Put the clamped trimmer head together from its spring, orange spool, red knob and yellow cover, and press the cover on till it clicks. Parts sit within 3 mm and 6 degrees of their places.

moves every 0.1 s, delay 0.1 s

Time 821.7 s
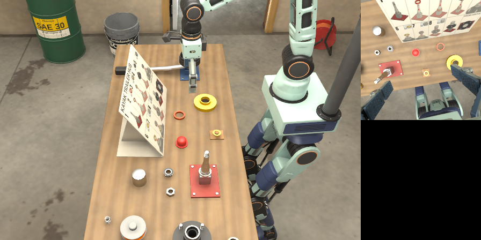C546 R508712503500600500490500599138e590613517

hold
B500502500
B502506499
B504511497
B505517495
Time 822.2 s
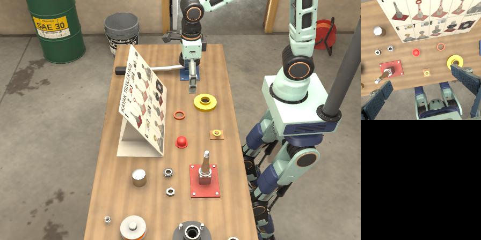C546 R508712501500600500490500599138e590613515

B506522494
B508527494
B509530493
B510533492
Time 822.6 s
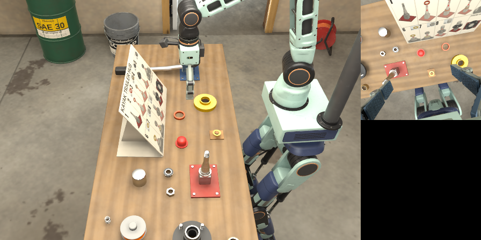C546 R505712492500600500492500600138e588613504

B511535492
B511536491
B511536491
B510534492
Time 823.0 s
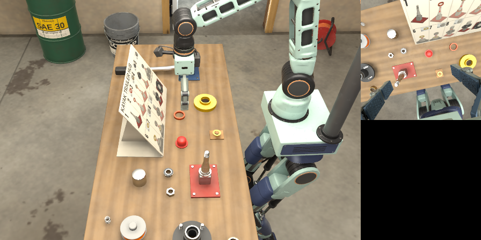C546 R501712479500600500495500600138e584613489

B510532492
B509530492
B508526494
B506522495
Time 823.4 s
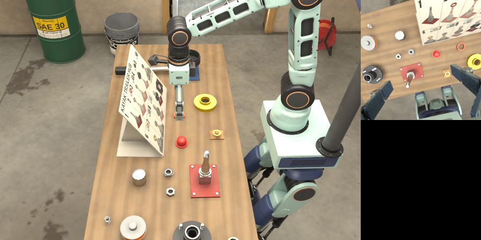C546 R498712468500600500497500600138e581613476

B505517496
B503512497
B502506499
hold
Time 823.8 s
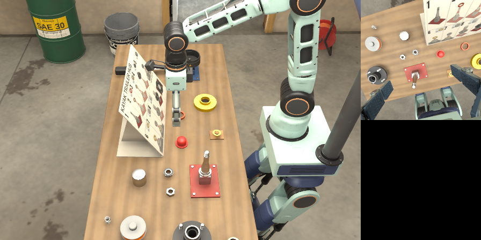C546 R496712463500600500498500600138e579613470

hold
hold
hold
R499501499500500500491
R493508494
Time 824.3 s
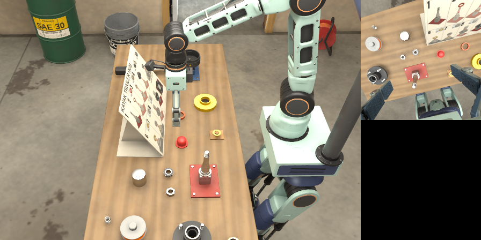C546 R496712463500600500498500600138e579613471

R486516487500500500463
R478525479
R472531473500500500460
R469535470500500500463
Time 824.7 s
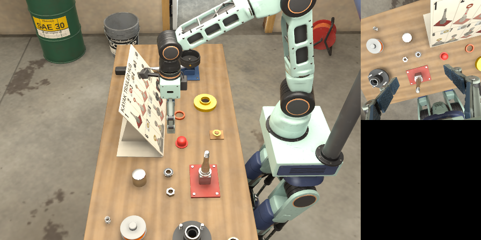C546 R489720457501600500498500600099e566616471

R468536470500500501460
R469536469500500501469
R469535469
R469535470
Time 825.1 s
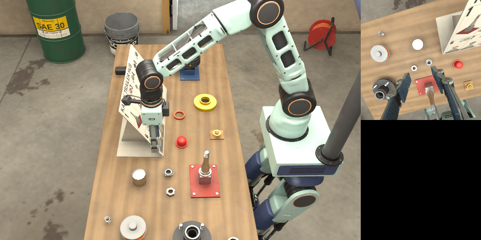C546 R476736443501600500498500600046e546626467

R469536470
R468536469
R468536470
R468535470500500502500
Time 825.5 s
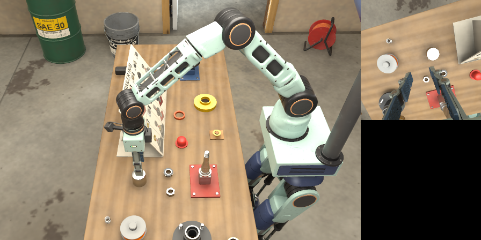C546 R462751430502600500498500600046e530640460

R467536469
R467535470
R468535471
R468535471
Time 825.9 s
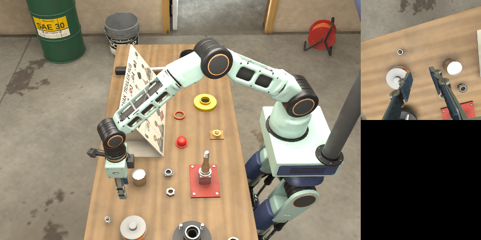C546 R449767417501600501498499600046e518660450

R470533473
R477527479
R485519487
R492509494
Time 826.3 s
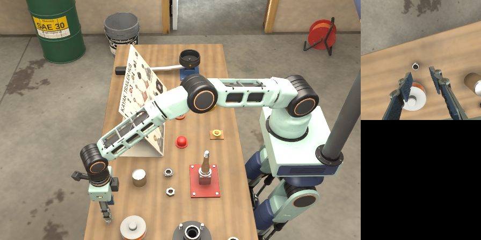C546 R438780407501600501498499600046e512681442

hold
hold
R500500500
R499501500
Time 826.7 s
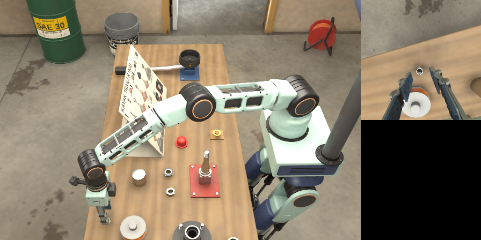C546 R437781406500600500498500600046e512682442

R499506499
R499511497
R499515497
R500515499
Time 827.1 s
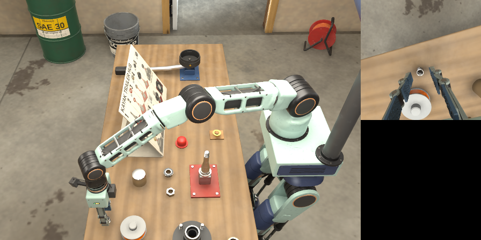C546 R437784405500600500498500600046e511686441

R500512500
R500508500
R500504500
hold
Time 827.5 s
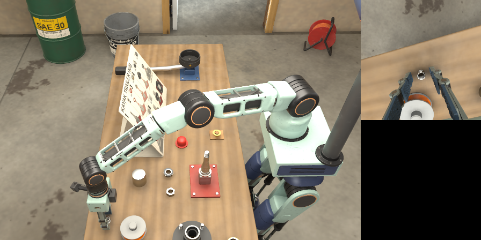C546 R437789405500600500498500600046e511688441

hold
R500500500500500500469
hold
hold
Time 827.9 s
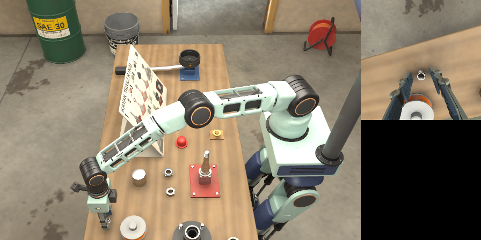C546 R437789405500600500498500600038e511688441

hold
hold
hold
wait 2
R503492504
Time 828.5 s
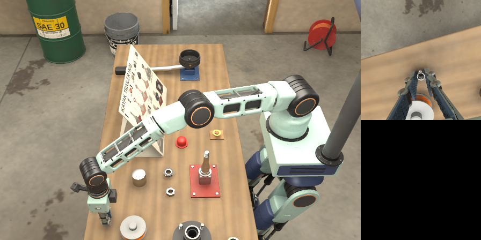C546 R437789405500600500498500600020e511688441

R507482509
R513471518
R519466525
R522463532
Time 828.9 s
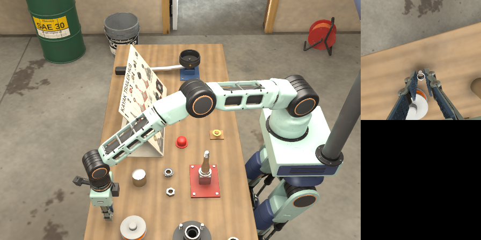C546 R441781411499600500498500600020e514670447

R525463535
R526467538500500499500
R525471539
R525475542e521465529
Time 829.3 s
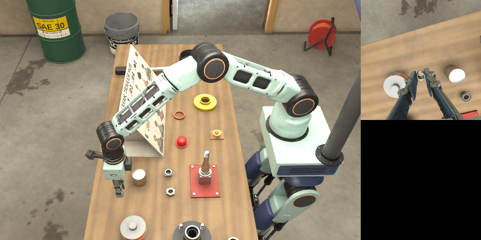C546 R451766426498600500498500600020e523649458

R525478545
R525483548
R525488549
R524493550
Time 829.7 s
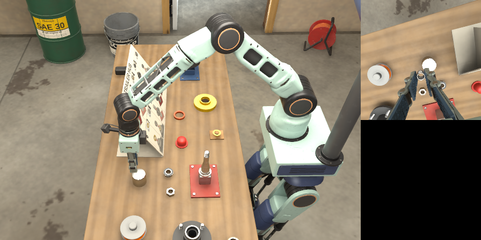C546 R462757445499600500498500600020e533636470

R522496551
R521498551
R521500551
R521502552
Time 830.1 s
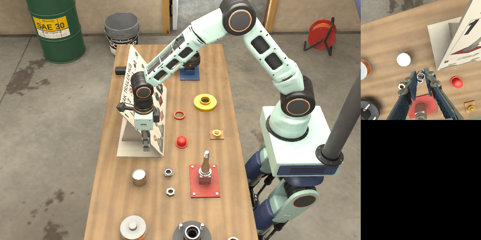C546 R472755468499600500498500600020e541630479

R520503552
R519503552
R518503552
R517502553
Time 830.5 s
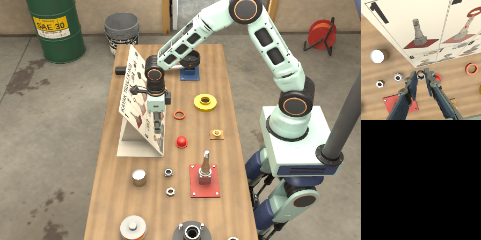C546 R479756487499600500498500600020e546628486

R517501554
R515498554
R514495554
R513493554e511503523
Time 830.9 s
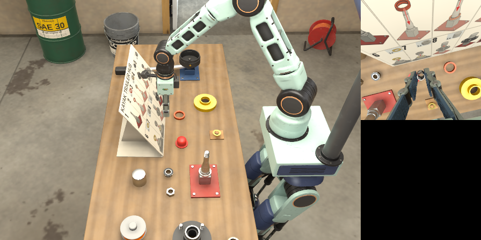C546 R486757511499600500498500600020e551627495

R513492553
R512491553
R511491554
R511493555
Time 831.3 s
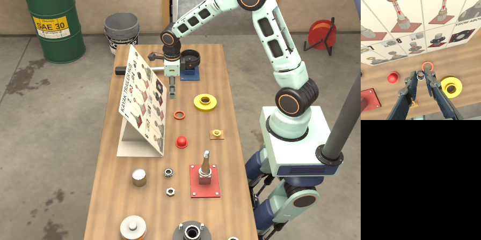C546 R492753537499600500498500600020e556629507

R511495554
R512497555
R513500554
R514502555
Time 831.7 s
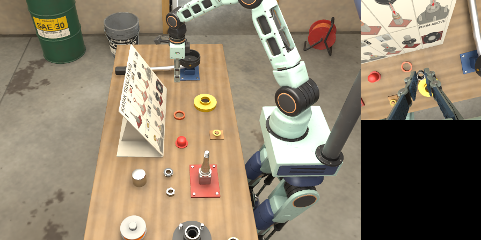C546 R497751560499600499498501600020e558635517

R514504554
R514507553
R514508552
R514509553
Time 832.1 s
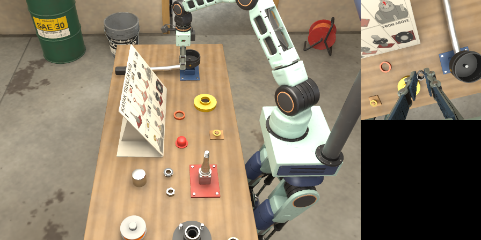C546 R503753584499600499498501600020e558645529

R514510552501500500500
R515511552
R513511548
R510510538
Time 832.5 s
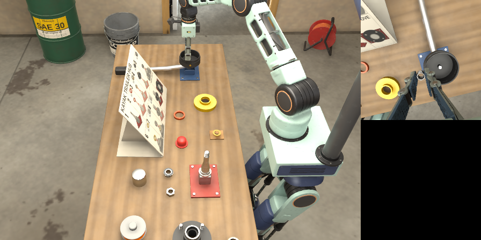C546 R510757606500600499498501600020e559660541

R507510524
R503513512
R500516504
R499512500
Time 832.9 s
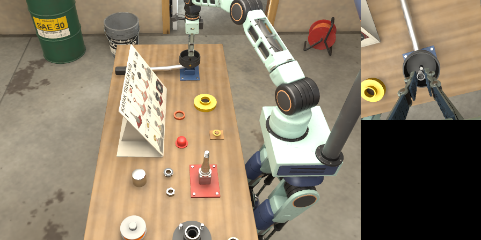C546 R512762615499600500498500600020e558668545

R500504499
hold
hold
R497502501
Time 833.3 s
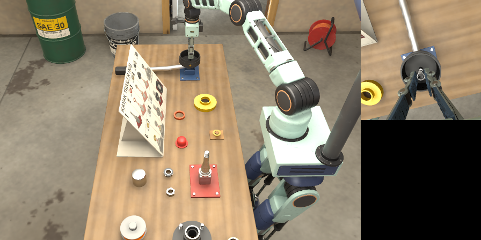C546 R512764615499600500498500600020e558668545

R496504501
R496508501
R499511500
R500512500
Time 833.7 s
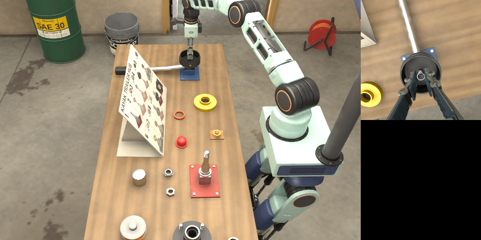C546 R511767616499600500498500600020e557671545

R500510500
R500507500
R500505500
R500503500
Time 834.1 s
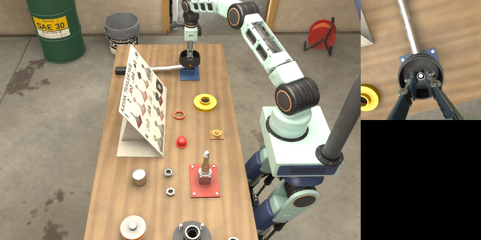C546 R511771616499600500498500600020e557672546

hold
hold
R500500500
hold
hold
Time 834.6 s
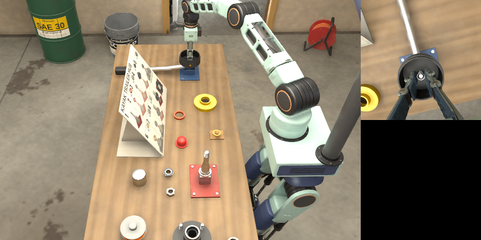C546 R511771616499600500498500600020e557672546

hold
R500501501500500500511
hold
R500500500
hold
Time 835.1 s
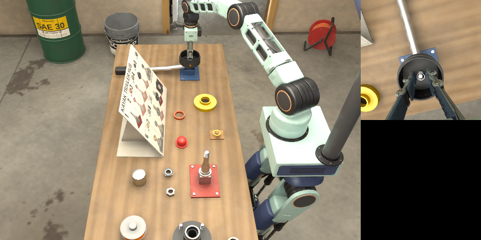C546 R511771616499600500498500600031e557672546

hold
hold
R500491500
R500481499
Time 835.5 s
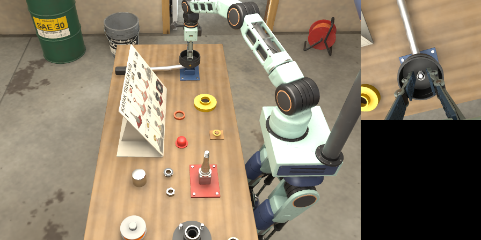C546 R511769616499600500498500600031e557671545

R500478498
R499482494
R496487482
R494489469500500500503
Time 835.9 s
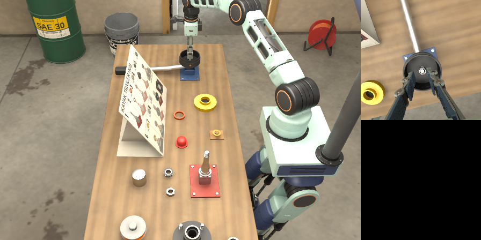C546 R510761612499600500498500600031e558664542

R492490457
R491491450499500500504
R490492446
R490494446499500499503
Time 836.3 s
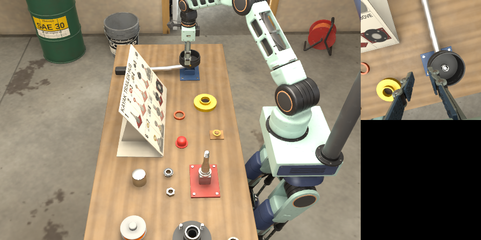C546 R507758592499600500498500600038e558648532

R489497446
R489499447499500500503
R489501446
R490502446499500500503
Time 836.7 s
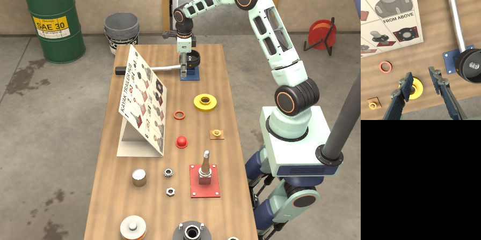C546 R502757568499600500498500600044e557637520

R489504446
R489504447
R489505447
R489505448500500500504
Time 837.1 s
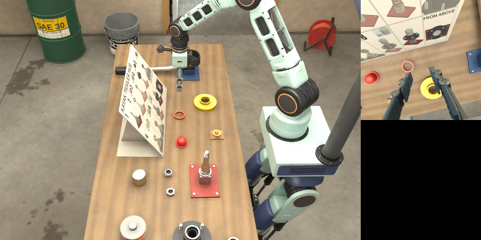C546 R497759545499600500498500600047e555631509

R488505448
R488505446
R489506446
R489506446
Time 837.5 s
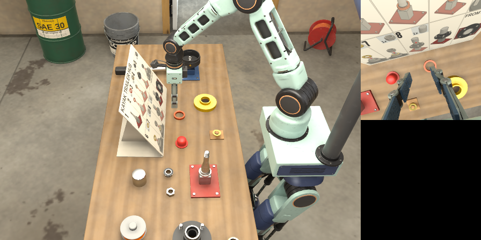C546 R492761522499600501498499600051e551629499

R489505447
R488504447499500500500
R488504447e490501483
R488504447
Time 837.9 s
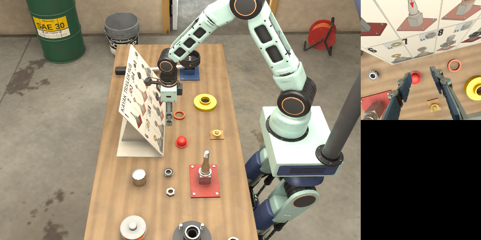C546 R487763499500600500498500600051e547628490

R488504447
R488503447
R487503446
R487503447
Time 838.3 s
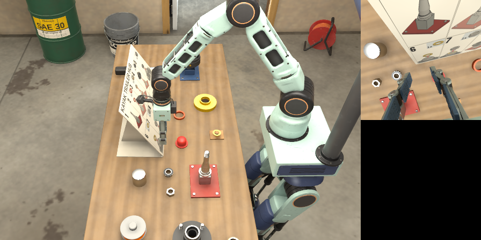C546 R482765476500600500498500600051e542630480

R487504447
R487504447
R487504447
R486504448
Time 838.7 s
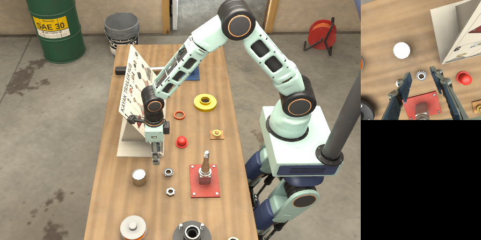C546 R476766452500600500498500600051e536633468

R486505448
R486506448
R486506447
R485507447
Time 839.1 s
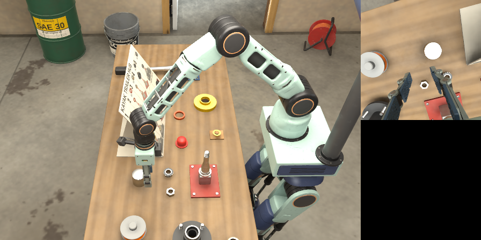C546 R471769430500600500498500600051e531640457

R485508449
R485509449
R485509450
R486509452
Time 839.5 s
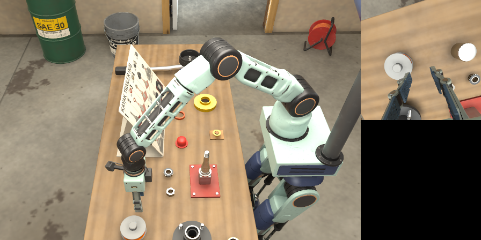C546 R464772408501600500498500600051e525651444

R489509464
R493508478
R496504490
hold
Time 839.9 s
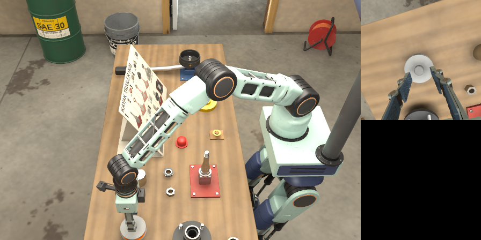C546 R461776396500600500498500600051e523658437

hold
hold
R500505500
R500510500
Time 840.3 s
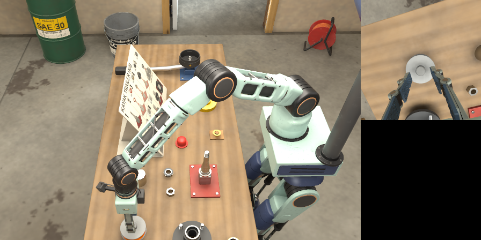C546 R461776396500600500498500600051e523659437

R499513500
R499512500
R500510500
R500507500
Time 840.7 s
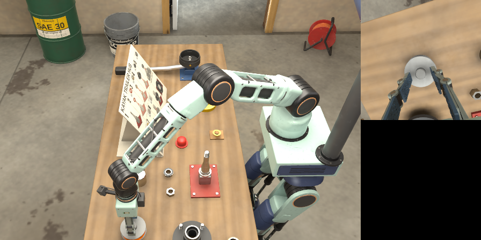C546 R461781396500600500498500600051e521662437

R500504500
hold
hold
R500500500500500500472
hold
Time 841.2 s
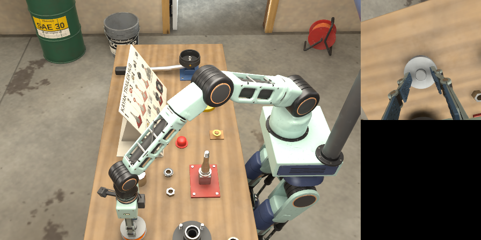C546 R461782396500600500498500600051e521662437

hold
hold
hold
hold
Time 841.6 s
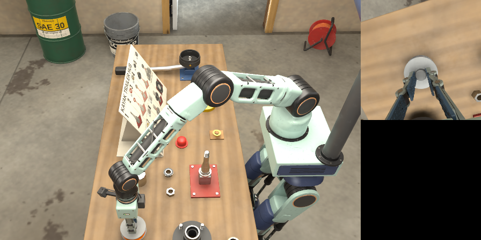C546 R461782396500600500498500600027e521662436

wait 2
R502491504
R505481510
R509471521
R513466531e514465526
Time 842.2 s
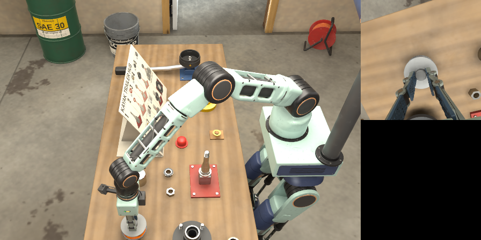C546 R462777399500600500498500600027e524655440

R515465539
R516468543
R516474546
R516479549
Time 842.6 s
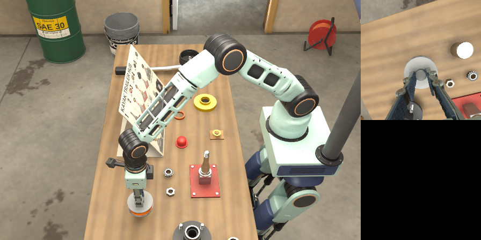C546 R468763416499600499498501600027e532639453

R516483552
R517487553
R516491554
R515494553
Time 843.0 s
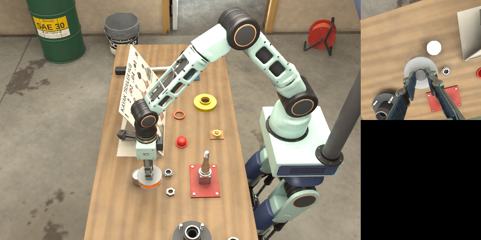C546 R475756439499600499498501600027e541630464

R515496554
R515497554
R514498553
R514499554
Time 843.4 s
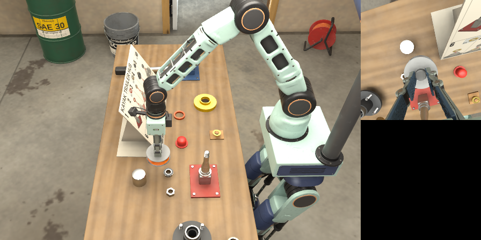C546 R482755462499600499498501600027e548625474

R514499554
R514500555
R513500554
R513499555
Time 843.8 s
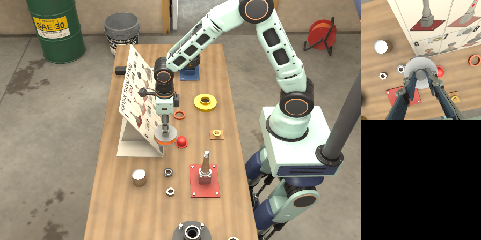C546 R488754485500600499498501600027e552624483

R513498555
R512498555
R511497555
R511495555
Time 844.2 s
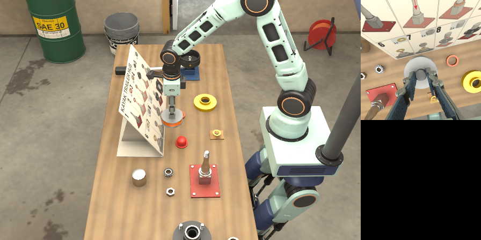C546 R493754509499600499498501600027e555624491

R511493555
R510492554
R509491554e505506523
R509491554
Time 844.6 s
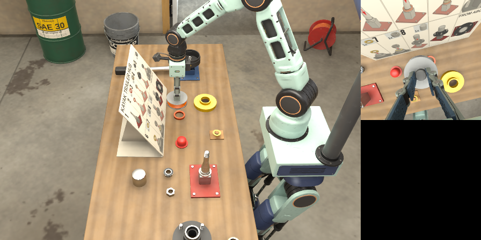C546 R497751533500600499498501600027e558626501

R508491555
R508491554
R508492555
R508495555501500500500
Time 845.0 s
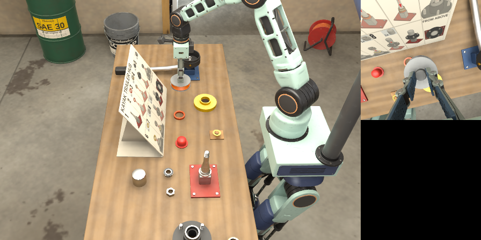C546 R501747557500600499498501600027e558630511

R508498556
R508500555
R509502555
R510505555
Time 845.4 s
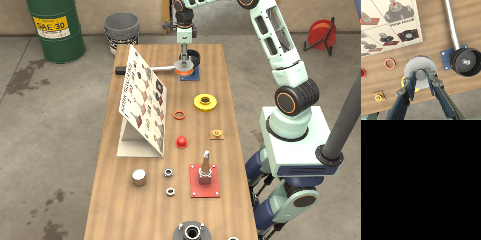C546 R504746581500600499498501600027e557640523

R510507554
R510508554501500500500
R509509550
R508509544
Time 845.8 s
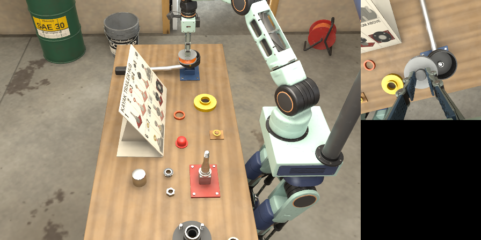C546 R509749604500600499498501600027e556656537

R506509531
R503508517
R500505507
hold
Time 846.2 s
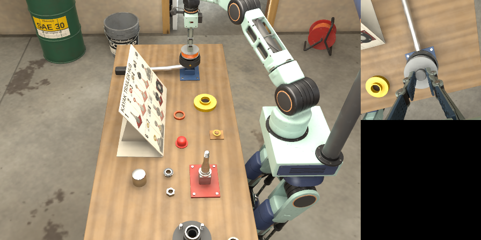C546 R511753616500600499498501600027e556666542

hold
hold
R500499500
R500500500
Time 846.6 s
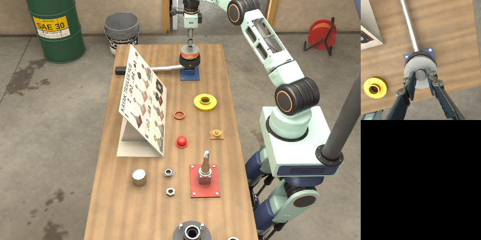C546 R511753616500600500498500600027e556665542

R500502500
R500506500
R500509500
R500511500
R500511499
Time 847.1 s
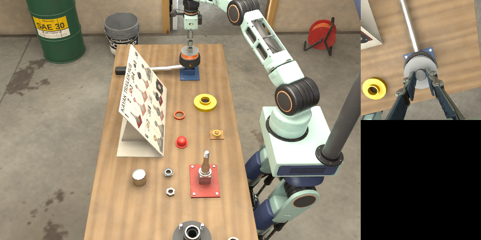C546 R511756616500600500498500600027e556667543

R500512499
R500511500
R500509500
R500506500
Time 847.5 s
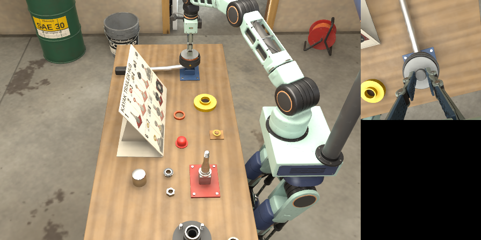C546 R511761616500600500498500600027e555668543

R500504500
hold
hold
R500500500500500500512
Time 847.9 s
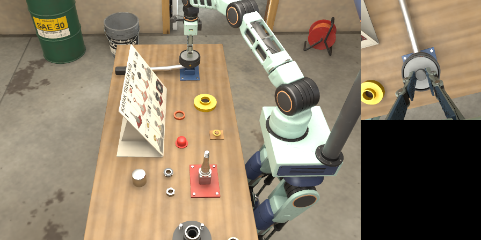C546 R511763616500600500498500600027e555669543

hold
hold
hold
hold
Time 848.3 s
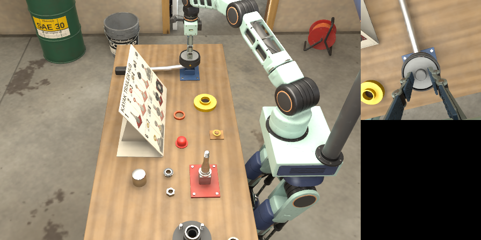C546 R511763616500600500498500600039e555669543

hold
R500490499
R500479497
R499472486500500500503
R498472472500500500508
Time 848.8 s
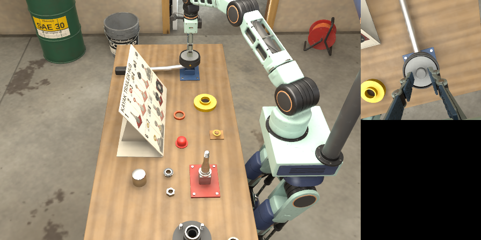C546 R511757615500600500498500600039e556663541

R497476459
R497483451500500500507
R496492447
R496499446499500499507
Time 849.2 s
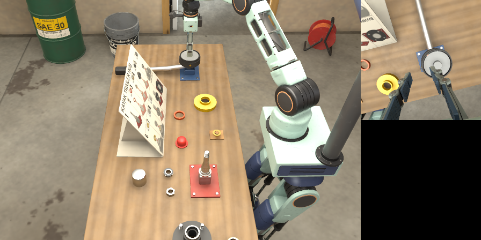C546 R510748597499600501498499600054e558643528

R496504445
R496507447499500500505
R496509448
R496510448e502485480
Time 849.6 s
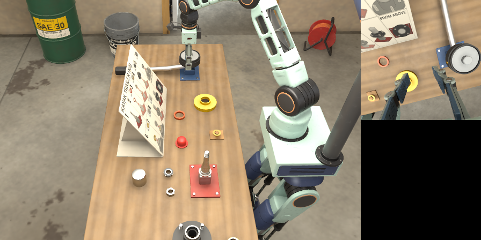C546 R508749576500600501498499600064e559635518

R495512447
R496512448
R496513447
R496513448
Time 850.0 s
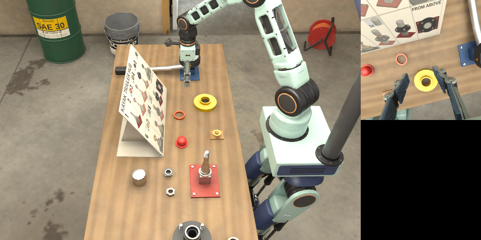C546 R506755550500600501498499600064e559628506

R496513449
R496514448
R496515448
R496516448
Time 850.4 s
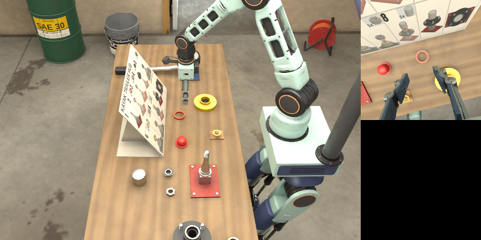C546 R504761528500600501498499600064e556625498

R495517449
R496518450
R497521454
R497524460
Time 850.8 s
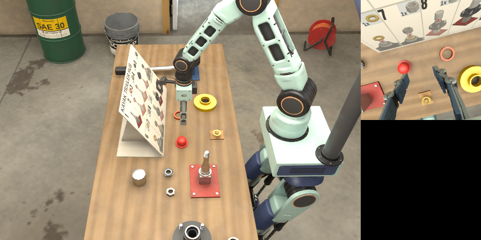C546 R503768508500600501498499600064e552626492

R498523473
R499520486
R500511496
R500503499
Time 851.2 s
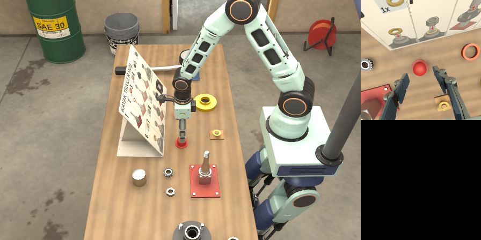C546 R502778496500600501498499600064e543630488

hold
hold
R499507500
R499514500
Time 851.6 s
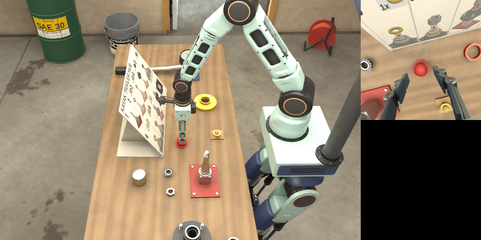C546 R502778495500600500498500600064e542631488

R499519500
R500519500
R500516500
R500511500
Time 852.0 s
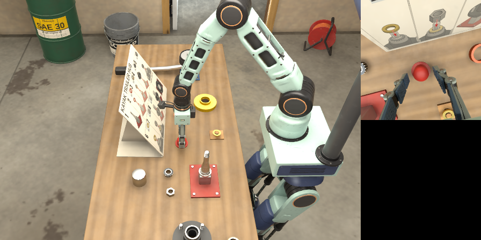C546 R502786495500600500498500600064e537636489

hold
hold
R500500500
R500500500500500500471
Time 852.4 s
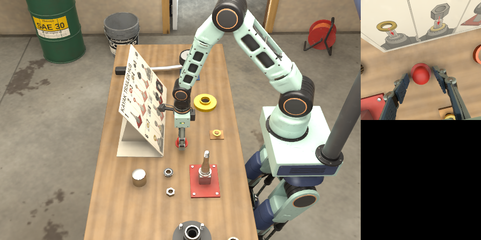C546 R502788495500600500498500600064e536637489

hold
hold
hold
hold
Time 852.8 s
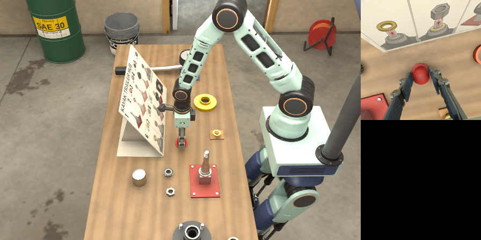C546 R502788495500600500498500600039e536637489

hold
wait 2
R500492504
R501483510
R502474520
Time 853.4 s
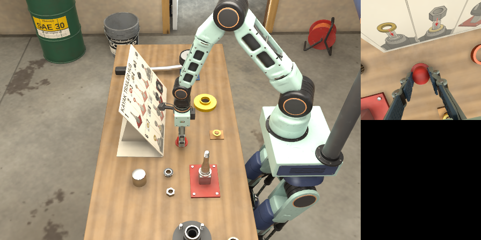C546 R502785497500600500498500600039e539635490

R503470530
R503468538
R504470542
R504474546
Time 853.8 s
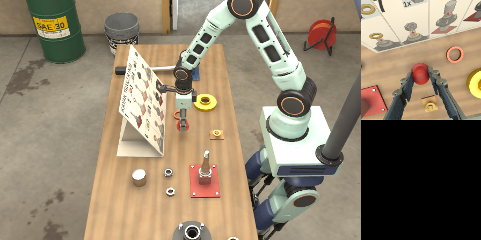C546 R503773510500600500498500600039e547629494

R504479549
R504484550
R504487551
R505490552
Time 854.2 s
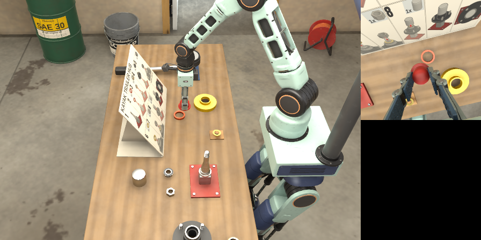C546 R505764534500600500498500600039e556628504

R505491553
R504491552
R504491552
R504489552
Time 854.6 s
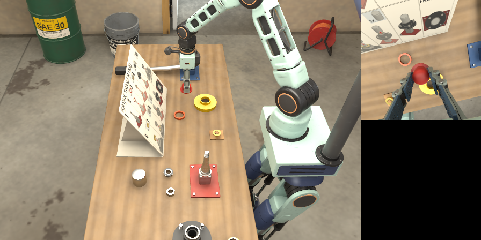C546 R507760557500600499498501600039e558632513

R504488551
R504487551
R505487551
R505489552
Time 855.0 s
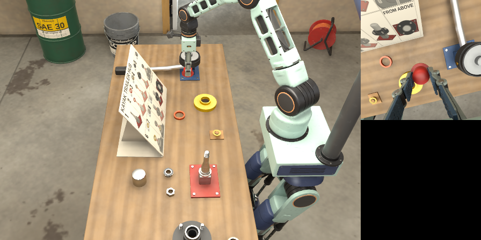C546 R508754579500600499498501600039e559638523

R504492552
R503497552
R504501552
R504505548
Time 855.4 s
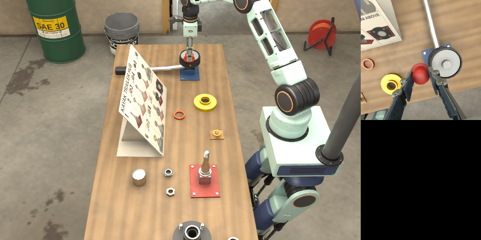C546 R510752601500600499498501600039e558651534

R503507543501500500500
R501508530
R501508518
R500504508
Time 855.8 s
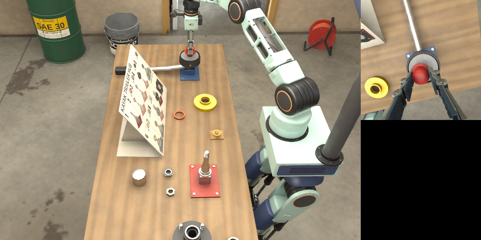C546 R511756615500600499498501600039e557665543

R500501502
hold
hold
R499503500
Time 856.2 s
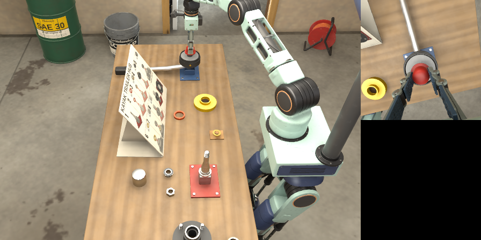C546 R511756616500600500498500600039e557666543

R499507500
R499510500
R500510500
R500508500
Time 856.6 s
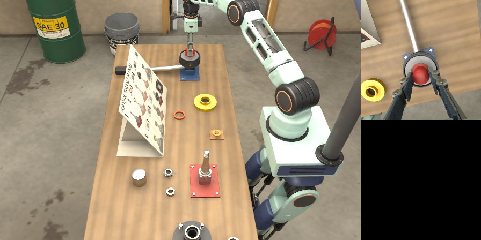C546 R511760616500600500498500600039e556667543

R500506500
hold
hold
hold
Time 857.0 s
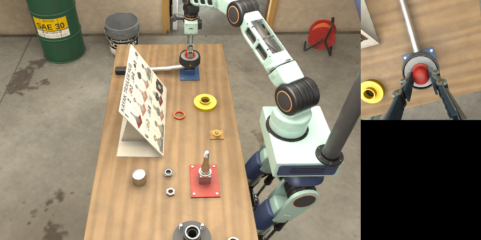C546 R511761616500600500498500600039e556668543

R500500500500500500512
hold
hold
hold
hold
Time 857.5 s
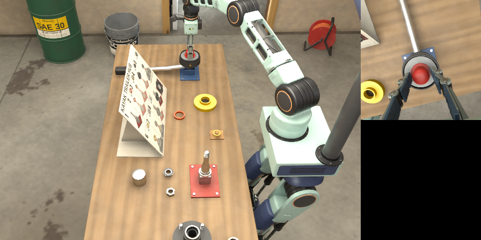C546 R511761616500600500498500600051e556668543

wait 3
R500489500
R500478499
R502472494
R504473487500500500509
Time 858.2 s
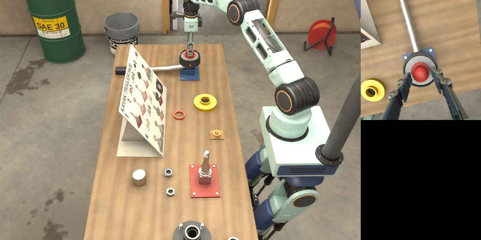C546 R511755615500600500498500600051e557663542

R508477475e513463484
R511484464499500500519e516457478
R514497456
R515508452500500500507
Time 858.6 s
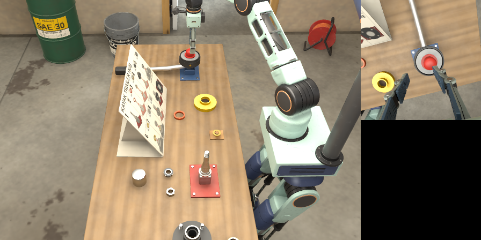C546 R515747603499600500498500600070e563646532

R514517452
R514522453
R514526454
R513527456
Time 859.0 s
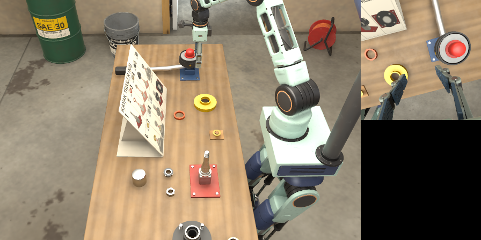C546 R521754583499600501498499600076e566635522

R513529456
R513531458
R511534462
R509534469
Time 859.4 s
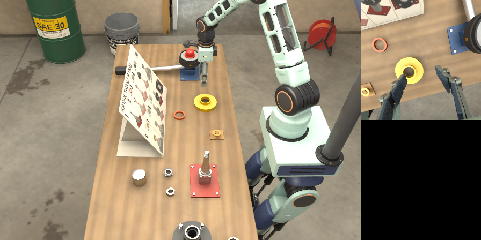C546 R527768564499600501498499600076e565632519

R506530480
R503523491
R501512498
R500504499
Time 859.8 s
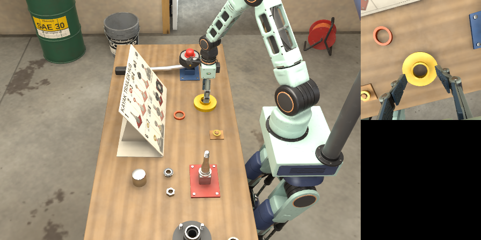C546 R529779557500600500498500600076e562635521

hold
R500500500
R500501500
R500507500
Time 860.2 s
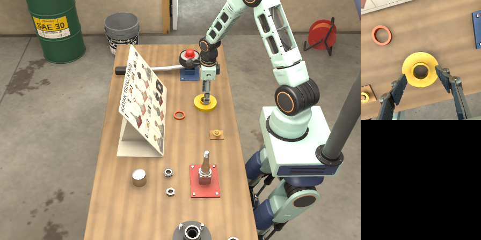C546 R529780557500600500498500600076e562636521

R500512499
R500513499
R500510500
R500505500
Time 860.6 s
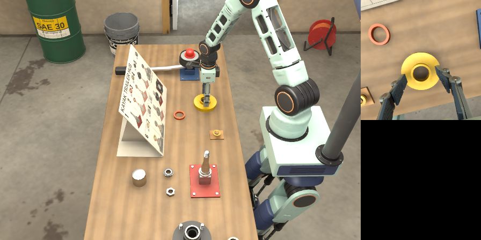C546 R529784556500600500498500600076e560639523

R500502500
hold
R500500500500500500467
hold
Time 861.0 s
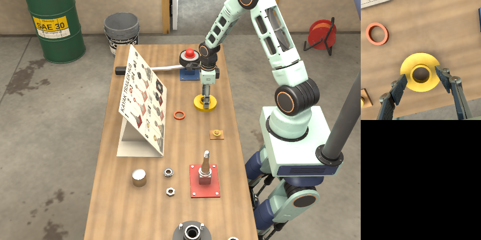C546 R529785556500600500498500600076e559639524

hold
hold
hold
hold
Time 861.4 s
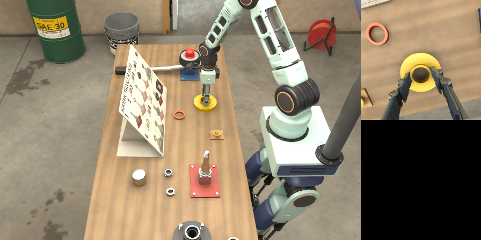C546 R529785556500600500498500600051e559639523

hold
hold
R499490502
R498479505
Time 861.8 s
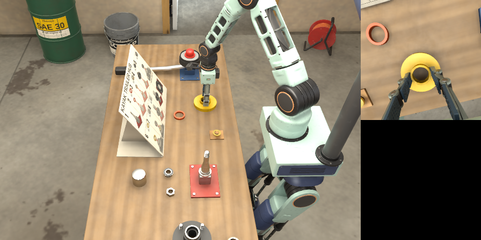C546 R529784557500600500498500600049e560638523

R496468513
R494463522
R492462530
R490463534
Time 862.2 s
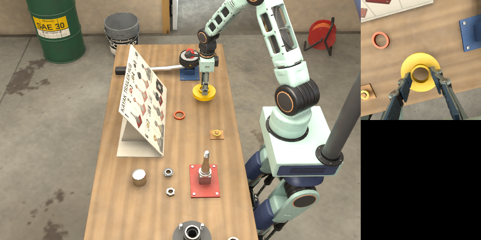C546 R526769565500600500498500600049e565633520

R489466536
R489468537
R489468538
R489467539
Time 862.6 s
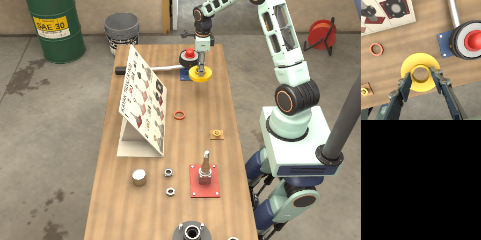C546 R521754581500600500498500600049e566635523

R489470540
R488474542
R487481544
R487489544
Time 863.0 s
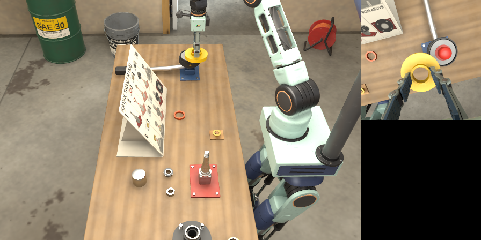C546 R516742599500600499498501600049e563643531

R487502542
R488513538
R492522525
R495526514501500500500
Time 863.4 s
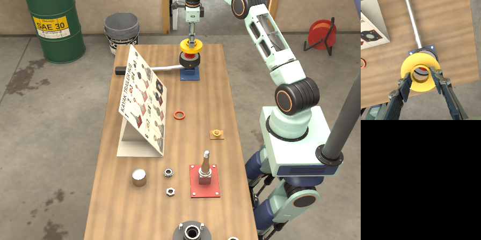C546 R512746614500600499498501600049e558661541

R498525505
R499522501
R500512500
R500503500
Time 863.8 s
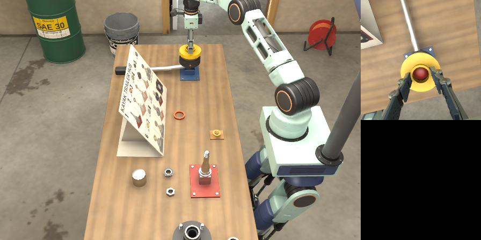C546 R511755616500600500498500600050e557666543

hold
R500500500500500500504
R500500500499500500500
R499501502497500500500
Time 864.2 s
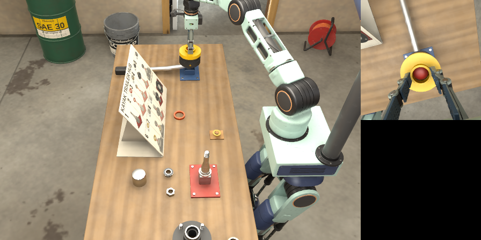C546 R511755616500600499498501600050e557666543

R499503503495500500500
R500505502495500500500
R501505501497500500500
R501504500
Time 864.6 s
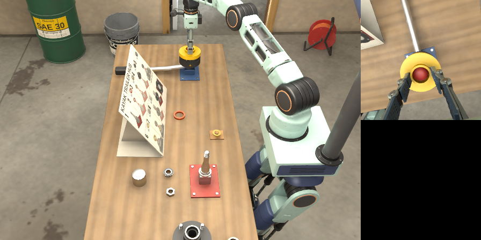C546 R511757617500600493498507600051e556675546

R500503500
R500503499
R500502498502500500500
R500502498503500500500
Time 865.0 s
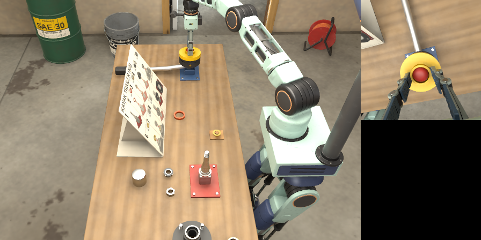C546 R511758616500600494498506600051e556673546

R500502498504500500500
R500503499504500500500
R500503499503500500500
hold
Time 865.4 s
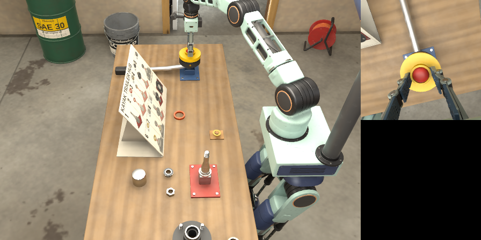C546 R511759616500600499498501600051e556667543

hold
hold
R500501500
R500504500
R500506500
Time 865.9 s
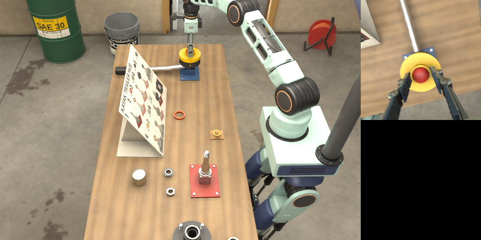C546 R511760616500600500498500600051e556668543

R500506500
R500508500
R500511500
R500513500
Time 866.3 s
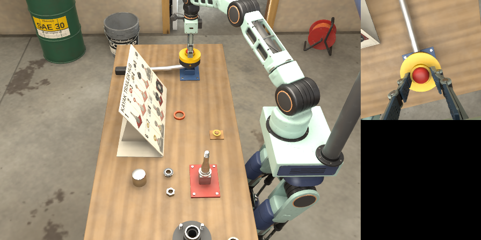C546 R511760616500600500498500600051e556668544

R500515500
R500516500
R500518500
R500520500
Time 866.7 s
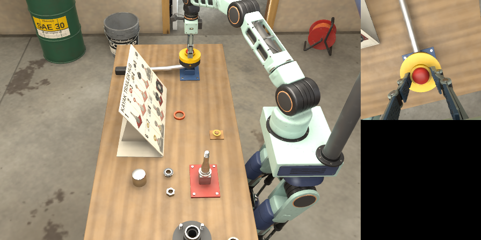C546 R511761616499600500498500600051e556669544

R500522500
R499503502
R499503501
hold
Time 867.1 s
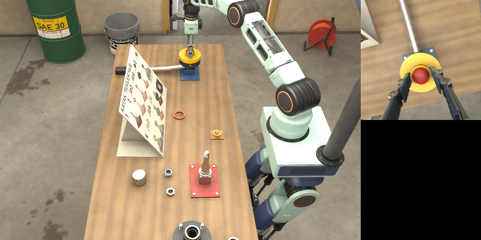C546 R511761616500600500498500600051e556668544

hold
hold
hold
R500501500
R500500500
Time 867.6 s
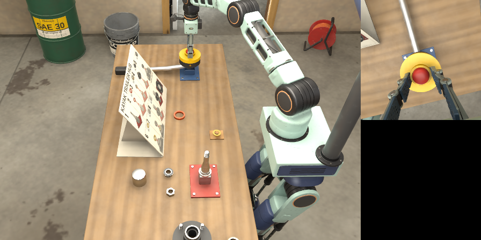C546 R511761616500600500498500600051e556668544

hold
hold
R500500500500500500513
hold
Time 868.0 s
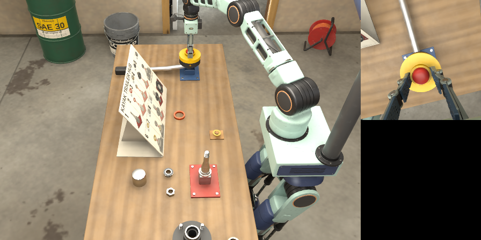C546 R511761616500600500498500600053e556668543

hold
hold
R500495500
R500485500
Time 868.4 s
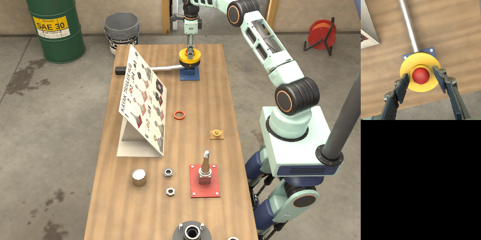C546 R511760616500600500498500600064e556668543

R502472500
R505461500
R511456500
R520460500
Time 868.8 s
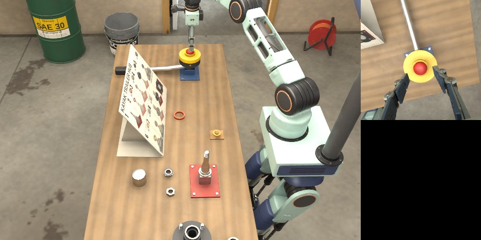C546 R513747616500600500498500600064e558663542

R525469500
R522479500
R514489500
R506496500
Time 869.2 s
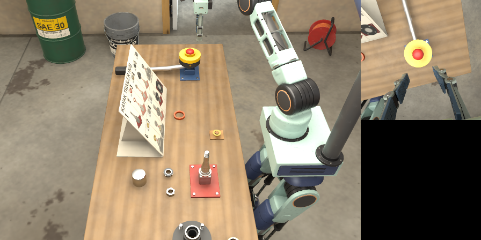C546 R522735616499600500498500600064e564653539

hold
hold
hold
hold
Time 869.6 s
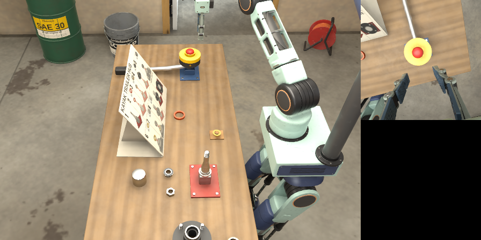C546 R523735616500600500498500600064e564653539

hold
hold
hold
hold
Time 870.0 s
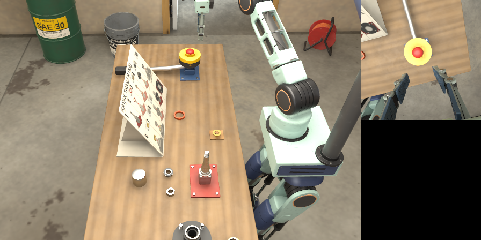C546 R523735616500600500498500600064e564653539

done
